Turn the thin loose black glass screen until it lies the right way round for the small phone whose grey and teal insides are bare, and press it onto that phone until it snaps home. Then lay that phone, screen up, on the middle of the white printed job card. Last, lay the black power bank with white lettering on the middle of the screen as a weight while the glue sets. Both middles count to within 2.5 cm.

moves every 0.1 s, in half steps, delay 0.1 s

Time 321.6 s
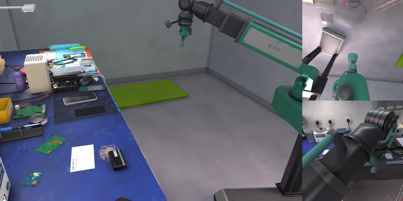C527 R538570528495600497432499573040e561531520

hold
R488506496502496504500
R469514487507490510500
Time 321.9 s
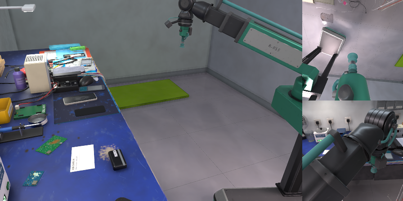C527 R538570528495600497432499573040e561531520

R449522478511482518500
R431530469515476523500
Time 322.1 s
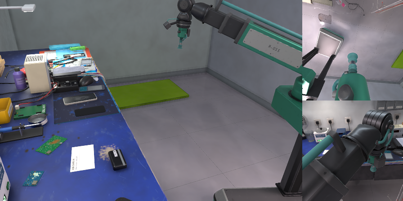C527 R534572527491600500429494570040e560532518

R421536466517476527500
R408540462517474530500
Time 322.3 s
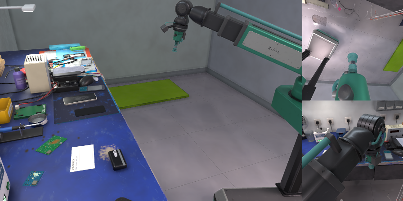C527 R527575523482598504424484563040e558535514

R407542461516474529500
R405542460517474527500
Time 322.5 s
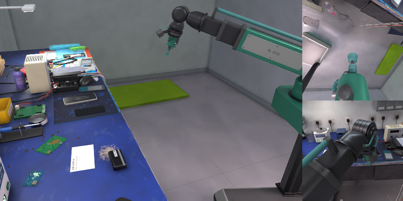C527 R517580519471596507421472554040e555539509

R408540462517476527500
R407542461517474530500
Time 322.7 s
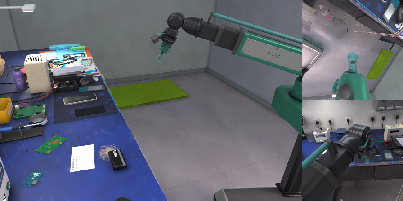C527 R508584515462592510420462545040e551544505

R408542462517476525500
R407542461514476518500
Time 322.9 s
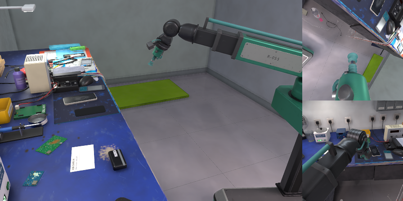C527 R498588511452587512420451535040e546549501

R407540461512476511500
R407540461511476506500
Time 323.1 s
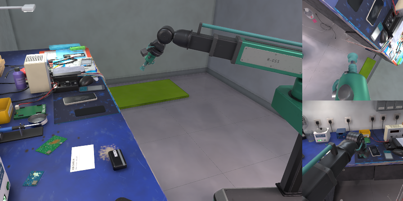C527 R489593507446584512420445526040e541555497

R407542461509476494500
R407542461507476483500
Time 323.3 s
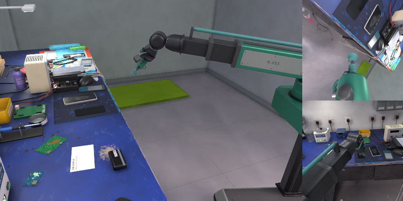C527 R479597503444583510419444517040e533559495

R404542462505474474500
R405542460504474471500
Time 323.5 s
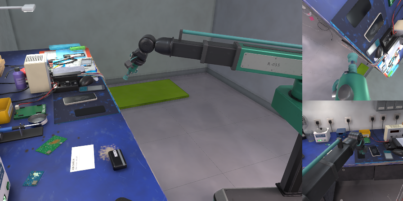C527 R470601499450586508414449509040e522561492

R408542462504474468500
R411544462504476468500
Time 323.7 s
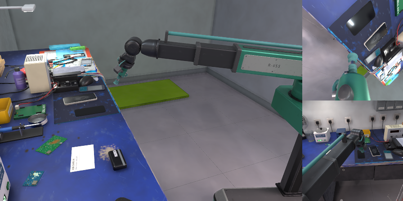C527 R460606495459591505409459500040e508563490

R408548462504474468500
R413552463503474470500
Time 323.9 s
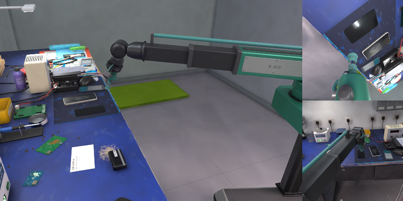C527 R451610491469595503405470491040e494565488

R422552467501474468500
R436552473501474468500
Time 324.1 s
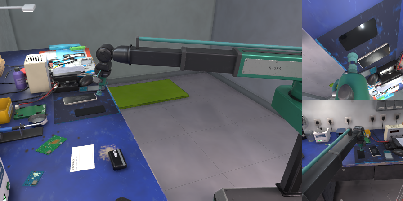C527 R442616487480598502404480482040e480568485

R451546482500476473500
R471536489499480477500
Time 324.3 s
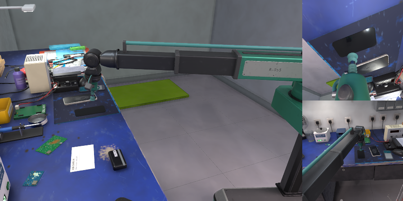C527 R437620485488599501404489475040e467572483

R486524492499486484500
R494510495499492492500
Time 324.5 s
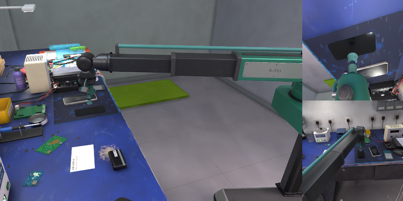C527 R433625484498600500406498466040e460575482

R498502499
R500498500500500500500
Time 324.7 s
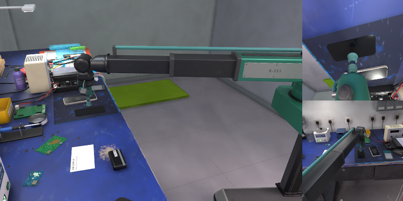C527 R432625483500600500407500464040e457577482

hold
R502510501
R502526504500500500460
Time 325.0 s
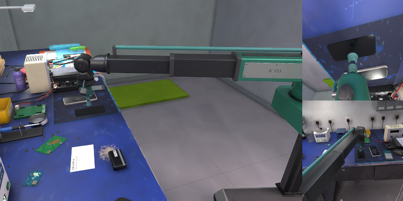C527 R432625483500600500407500464040e457576482

R502534504
R500534503
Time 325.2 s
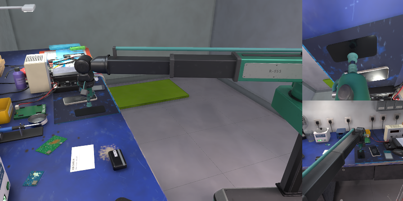C527 R433628484500600500407500464040e458579482

R500528500
R500522500
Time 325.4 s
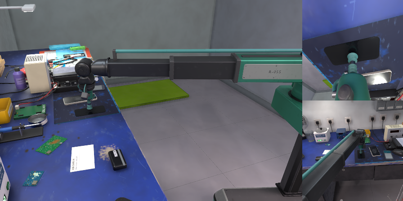C527 R433631484500600500407500464000e458582482

R500512500
hold
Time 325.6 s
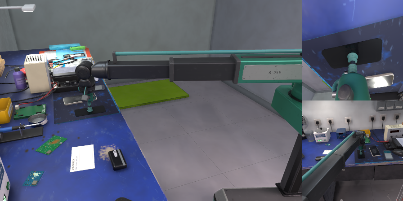C527 R433634484500600500407500464000e458584482

R500496500
R500482500
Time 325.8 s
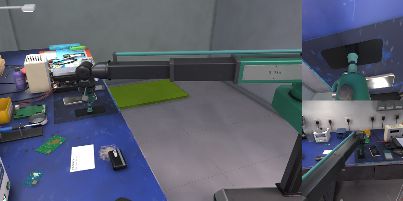C527 R433634484500600500407500464000e458584482

R500466500
R500454500
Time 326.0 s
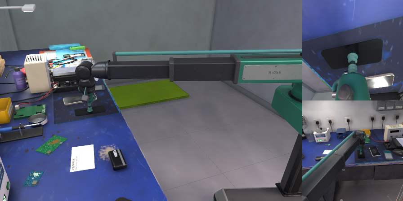C527 R433633484500600500407500464000e458583482

R500466500
R500482500
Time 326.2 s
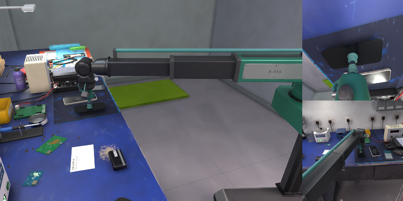C527 R433629484500600500407500464000e458579482

R500496500
hold
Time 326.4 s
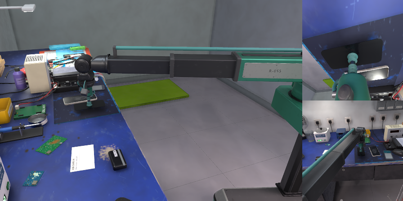C527 R433626484500600500407500464000e458577482

hold
R497492510500502500500
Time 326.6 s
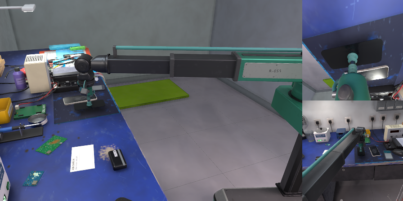C527 R433626484500600500407500464000e458577482

R494480528
R490470554500504500500
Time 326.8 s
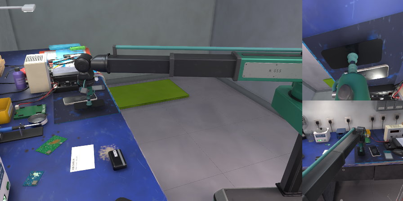C527 R433625484500600500406500465000e458577483

R487466575500504500500
R484470593500504500500
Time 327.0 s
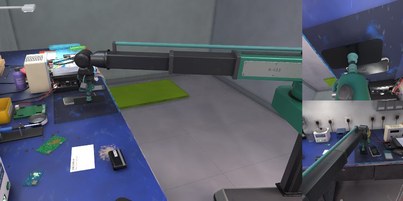C527 R431621491500600500406500466000e457574487

R481478603500504500500
R480486612500506500500
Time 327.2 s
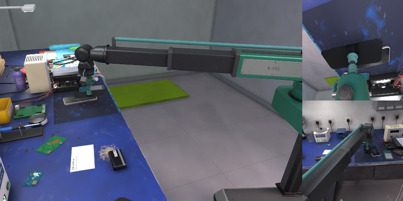C527 R430618501500600500405500467000e455571495

R480494612
R480500612502504501500
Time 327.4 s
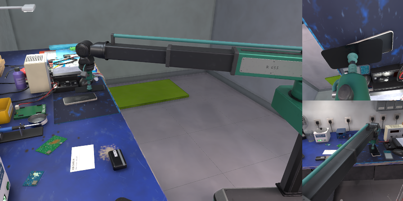C527 R428618509500600500405500469000e453570506

R480506612502504501500
R483510604500506500500
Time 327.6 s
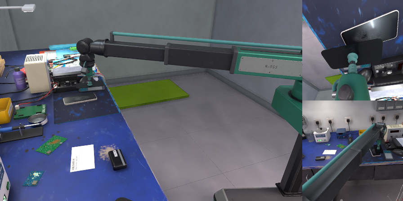C527 R425618524500600500404500470000e450570516

R485516588500506500500
R489520566
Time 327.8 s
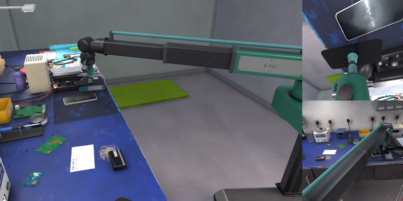C527 R424619534500600500404500473000e448570526

R491520546
R495516526500502500500
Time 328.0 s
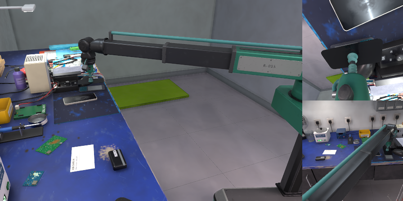C527 R422621541500600500404500473000e447572532

hold
hold
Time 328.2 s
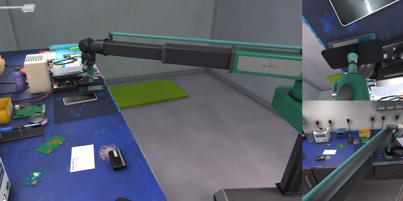C527 R422622543500600500403500474000e446574535

hold
R500504500
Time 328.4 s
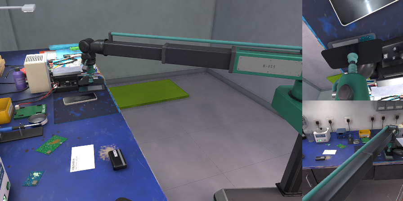C527 R422622543500600500403500474000e446574536

R500520500
R500536500
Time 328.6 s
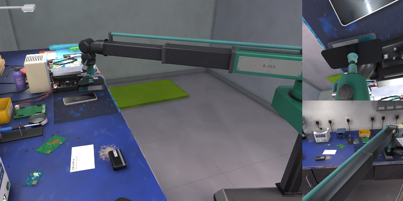C527 R422623543500600500403500474000e446574536

R500540500
R500534500
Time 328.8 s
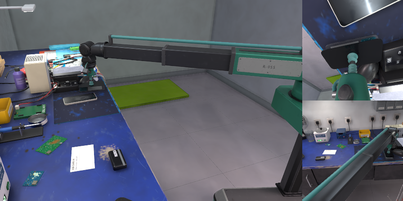C527 R422627543500600500403500474000e446577536

R500526500
R500522500
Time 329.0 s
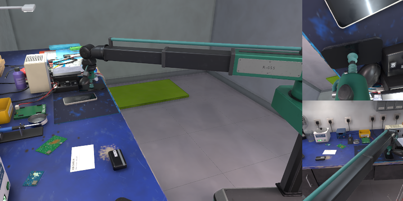C527 R422630543500600500403500474000e446581536

R500524500
R500534500
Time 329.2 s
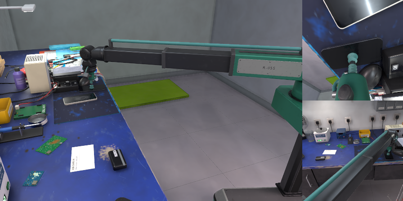C527 R422632543500600500403500474000e446582536

R500546500
R500550500
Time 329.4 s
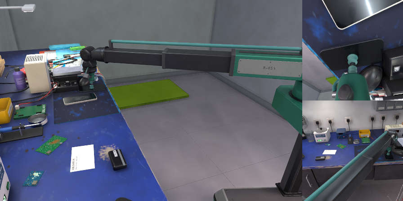C527 R422633543499600500403499474000e446584536

R500546500
R500544500
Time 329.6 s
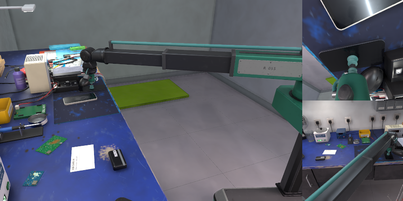C527 R422634543499600500403499474000e446585536

R500524500
R500500500
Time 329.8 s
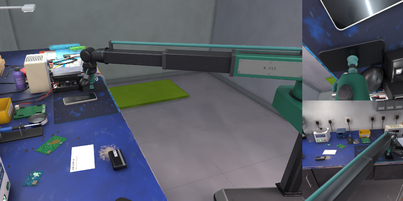C527 R422634543499600500403499474000e445585536

R500474500
R500448500500502500500
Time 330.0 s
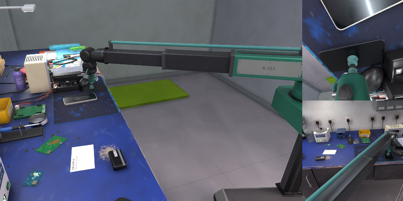C527 R422634543500600500403500474000e446584536

R500436500
R500450500
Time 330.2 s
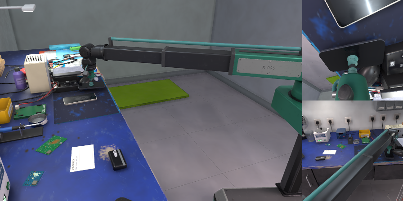C527 R422627543500600500403500475000e446580536

R500472500
hold
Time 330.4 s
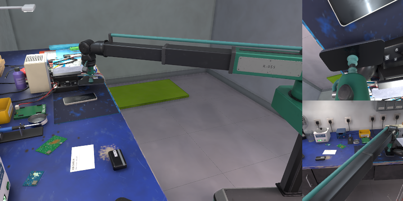C527 R422624543500600500403500475000e446575536

hold
hold
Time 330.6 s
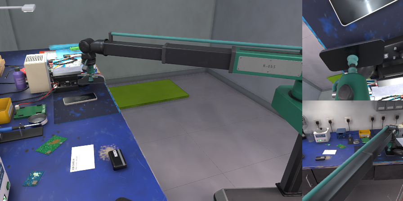C527 R422622543500600500403500475000e446574535

hold
R500498500
R500490493502496504500
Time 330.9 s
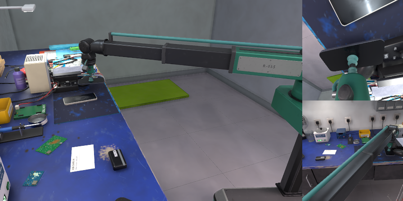C527 R422623543500600500403500475000e446574536

R501474481503488510500
R506458462505480516500
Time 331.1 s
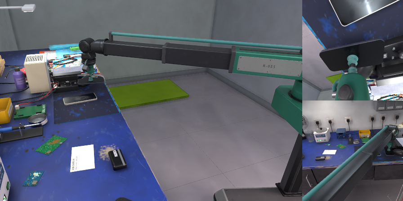C527 R422621542498600501404498473000e447574535

R510446443509474522500
R513446422509470524500
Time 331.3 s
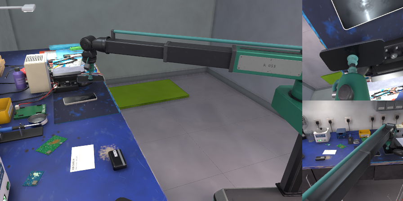C527 R423617537492600502406493466000e450570531

R515454412509468524500
R516466400511468526500
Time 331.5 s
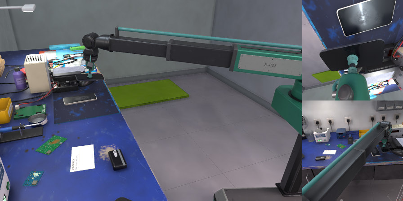C527 R424611529483598504411486455000e455566524

R517474396511470526500
R517484393511470526500
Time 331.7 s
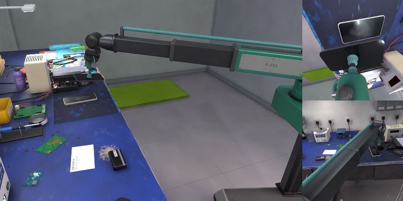C527 R426609522476597505417482448000e462563514

R516492395511470526500
R517498393511470526500
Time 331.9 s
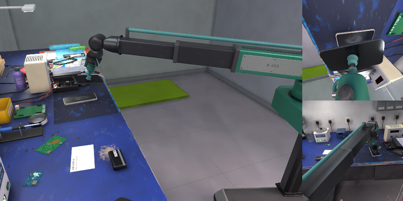C527 R427607511467594506424477439000e468563504

R516498395509472524500
R517500396509472524500
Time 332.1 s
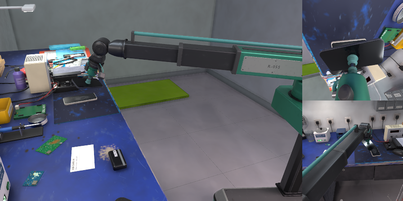C527 R430607497455589506436473428000e474564494

R517500396510472527500
R517500393511472523500
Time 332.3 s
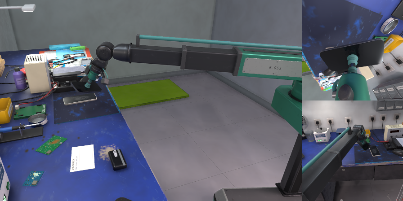C527 R431607486447585504446470421000e480566485

R517500393510472510500
R514500396510474497500
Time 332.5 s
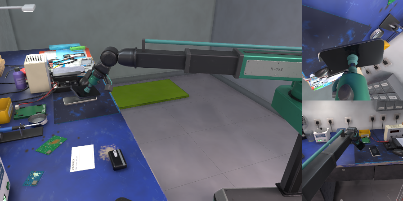C527 R433607475441581501457470415000e486568476

R516500397509474484500
R517498393509472477500
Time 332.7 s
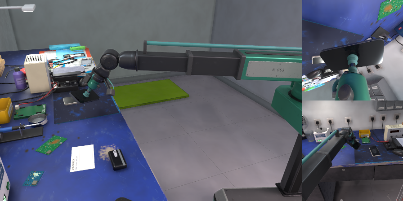C527 R435607464443582499464474410000e487568468

R517498393510470473500
R517500396510472473500
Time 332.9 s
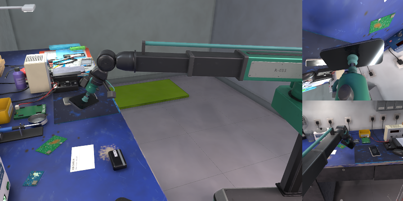C527 R437607453450587497472480406000e486566459

R516498395510472473500
R517500393509470474500
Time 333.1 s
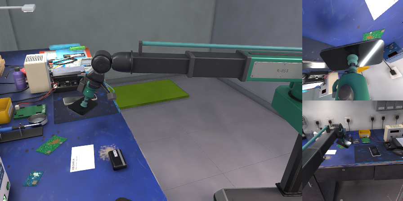C527 R438607446457590496478485404000e483564450

R516504395509470474500
R516516397509470474500
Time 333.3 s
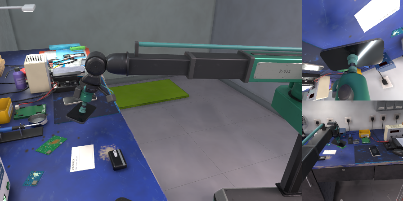C527 R440607432468595495489491401000e481563441

R515528399509470474500
R515548409509470474500
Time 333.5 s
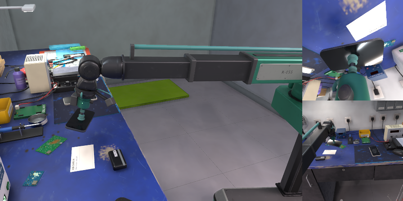C527 R442609421478597495499495400000e478563431

R512568427509470474500
R507580450508472476500
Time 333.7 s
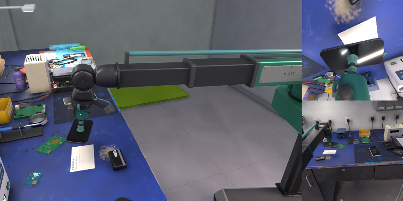C527 R443613414485599496507498400000e474566422

R504582471505476479500
R501568488505484486500
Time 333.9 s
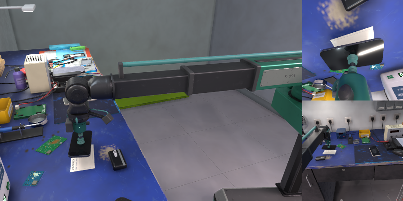C527 R444623407496600499520500402000e471573416

R502554497502492494500
R501536498
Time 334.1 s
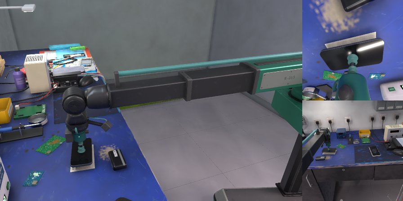C527 R444629407499600500524500403000e468579413

R502524501
R499512502
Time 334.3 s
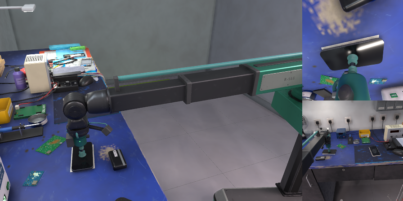C527 R444633406500600500525500403000e468583413

hold
hold
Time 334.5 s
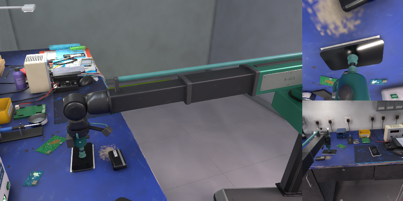C527 R444634406500600500525500403000e468584413

R499508502500500500530
hold
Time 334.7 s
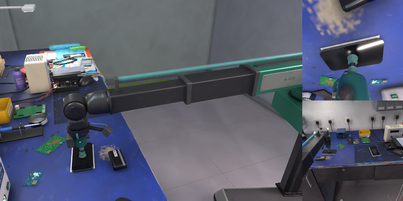C527 R444634406500600500525500403000e468584413

hold
hold
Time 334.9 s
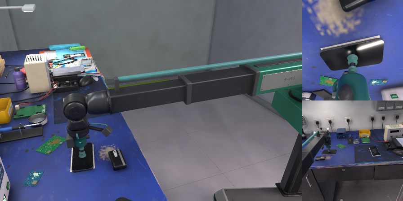C527 R444634406500600500525500403040e468584413

hold
hold
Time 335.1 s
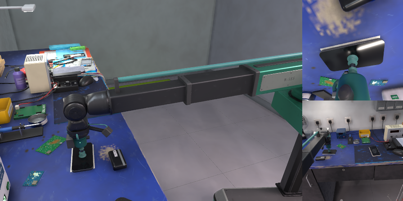C527 R444634406500600500525500403040e468584413

R500494500
R500476500
R506456499
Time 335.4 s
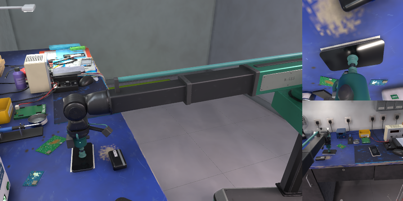C527 R444634406500600500525500403040e468584413

R518440499
R539438494
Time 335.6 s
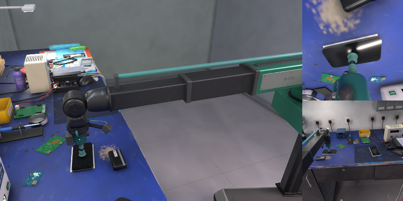C527 R444630406500600500525500403040e469580413

R562450491
R578468485
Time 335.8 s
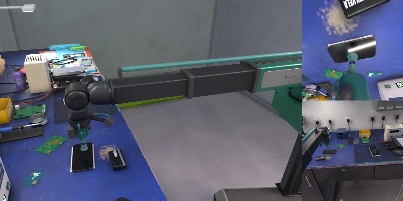C527 R448623406500600500525500403040e472575413

R586488484
R582500486
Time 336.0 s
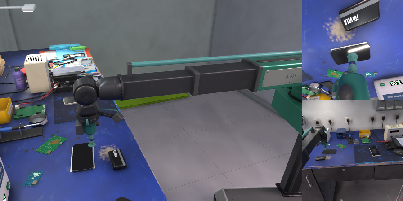C527 R456619405500600500525500403040e480571412

R573508489
R559512491
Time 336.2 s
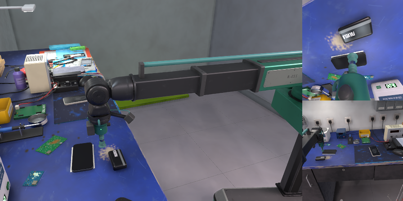C527 R464619403500600500525500403040e488571411

R543514492
R524510495
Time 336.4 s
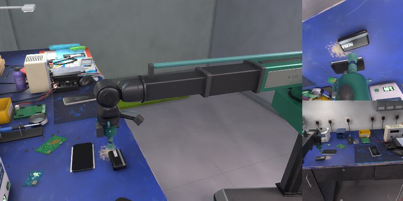C527 R471620402500600500525500403040e495572410

R508506499
hold
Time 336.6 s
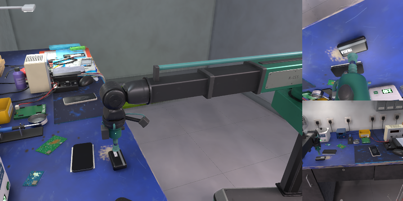C527 R474622402500600500525500403040e498573410

hold
hold
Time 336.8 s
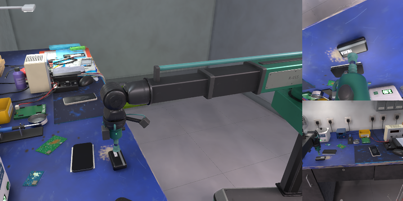C527 R474622402500600500525500403040e498573410

R500514500
R500528500500500500460
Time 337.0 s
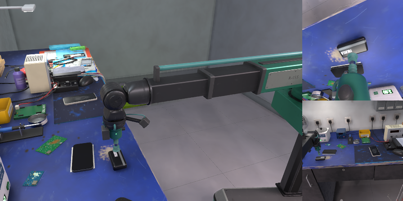C527 R474622402500600500525500403040e498573410

R500536500
R500532500
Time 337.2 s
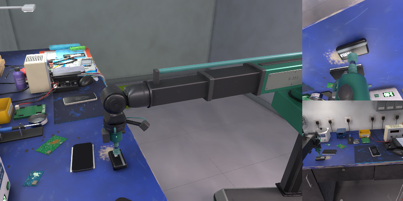C527 R474625402500600500525500403040e498576410

R500524500
R500518500
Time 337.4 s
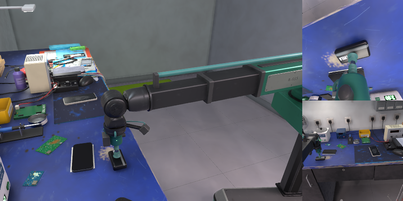C527 R474628402500600500525500403000e498579410

R500510500
R500506500
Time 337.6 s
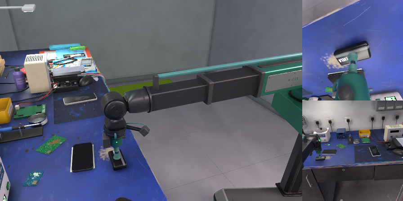C527 R474630402500600500525500403000e498580410

R500492500
R500476500
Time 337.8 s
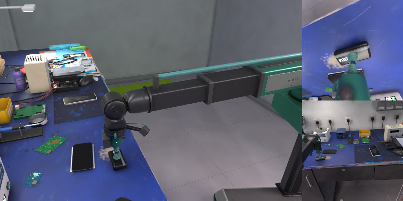C527 R474630402500600500525500403000e497580410

R502460501
R502456501
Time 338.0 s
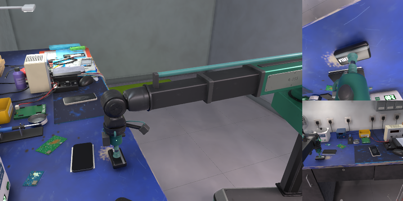C527 R474627402500600500525500403000e498579410

R500470500
hold
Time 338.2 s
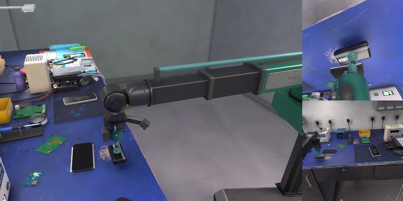C527 R474623402500600500525500403000e498575410

hold
hold
R482488504500502500500
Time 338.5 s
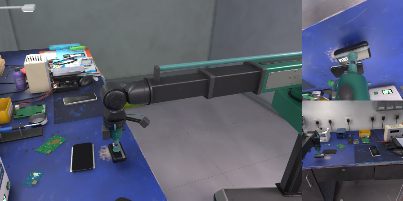C527 R474622402500600500525500403000e498573410

R462478507500506500500
R437476511500508500500
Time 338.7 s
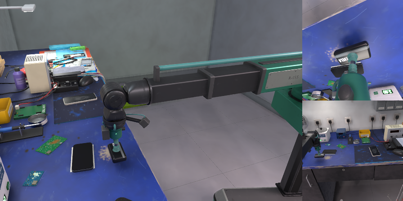C527 R473621402500600500524500403000e497573410

R421482513500508500500
R407490516500510500500
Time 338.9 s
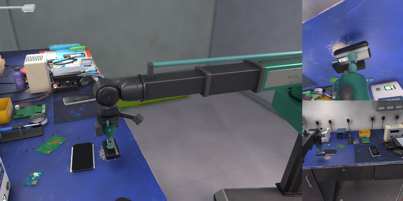C527 R467619403500600500521500402000e491571411

R405500514500510500500
R418520514500508500500
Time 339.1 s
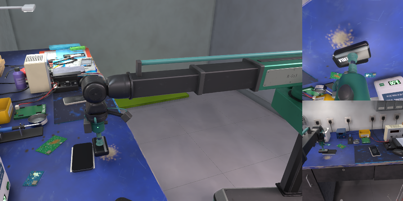C527 R458618404500600500518500402000e482570412

R440536510500506500500
R465540507
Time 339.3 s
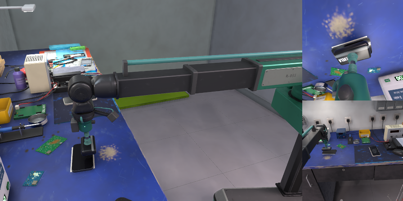C527 R449619406500600500515500401000e473571413

R486536502
R499528502
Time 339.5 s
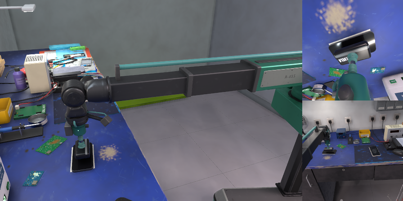C527 R444623406500600500514500401000e468575413

R500518500
R500508500
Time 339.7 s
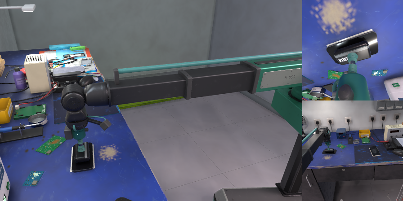C527 R444627406500600500514500401000e468578413

R500504500
hold
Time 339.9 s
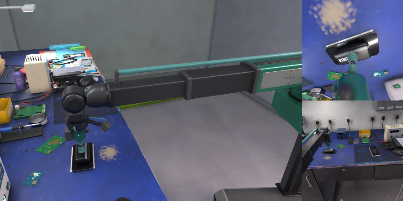C527 R444627407500600500514500401000e468578413

hold
R500504500500500500530
hold
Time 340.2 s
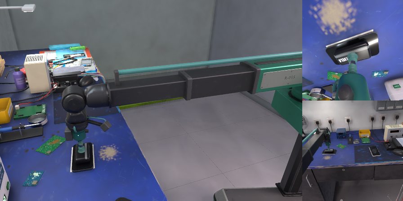C527 R444627407500600500514500401000e468578413

hold
hold
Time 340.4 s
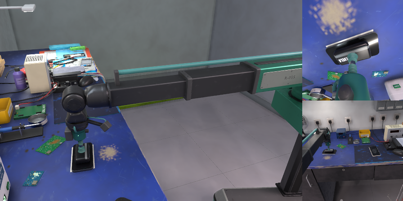C527 R444628407500600500514500401040e468578413

hold
hold
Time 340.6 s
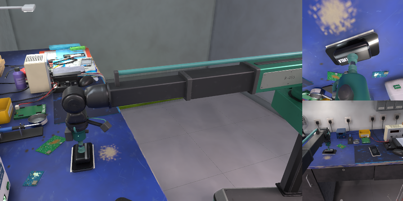C527 R444628407500600500514500401040e468579413

R500496500
R500484500
R500468500499500504500
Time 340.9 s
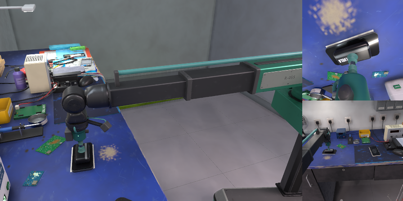C527 R444627407500600500514500401040e468579413

R502456501496500512500
R508448503493500522500
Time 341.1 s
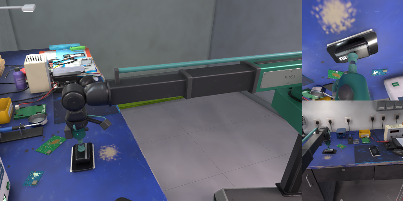C527 R444625407499600500514500401040e469576413

R512444504491500528500
R518444506492500531500
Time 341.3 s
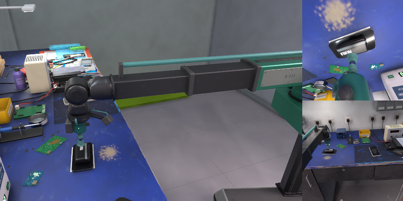C527 R445619407492600498514499401040e473571415

R522444507491500533500
R528448509491500533500
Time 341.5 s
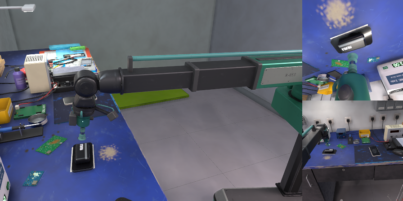C527 R446614407481598494514497401040e479567417

R533450509489500534500
R536456509489500534500
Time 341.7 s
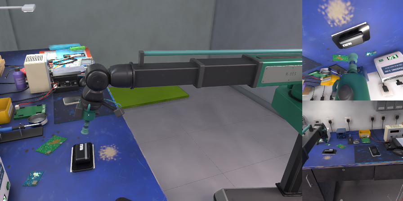C527 R449608408470595491514495401040e488564419

R533466509491500533500
R527474507492500531500
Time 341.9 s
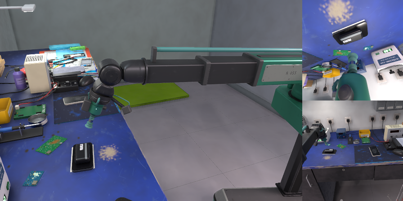C527 R453603409458590488515493401040e497562422

R521482505493500527500
R515488503496500519500
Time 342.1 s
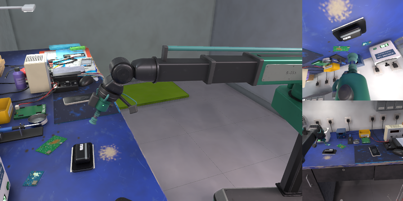C527 R456601410449585485516492402040e504562424

hold
hold
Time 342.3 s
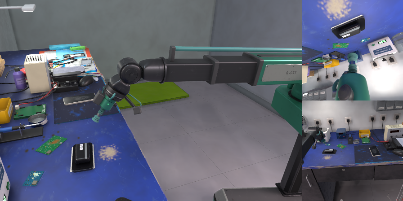C527 R457599410442580483517492402040e509562425

hold
hold
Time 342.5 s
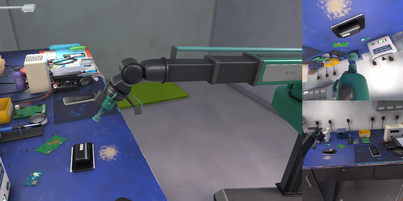C527 R457599410442580483517492402040e510562425

hold
hold
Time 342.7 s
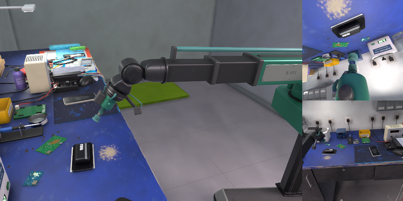C527 R457599410442580483517492402040e510562425

hold
hold
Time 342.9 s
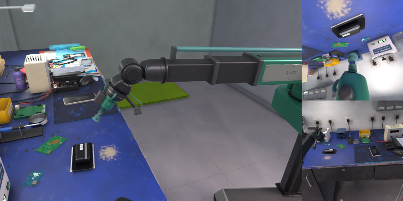C527 R457599410442580483517492402040e509562425

hold
hold
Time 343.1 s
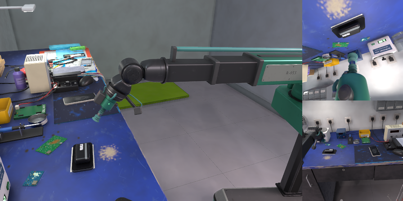C527 R457599410442580484517492402040e509562425

hold
hold
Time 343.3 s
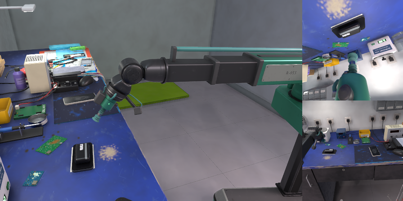C527 R457599410442580484517492402040e509562425

done
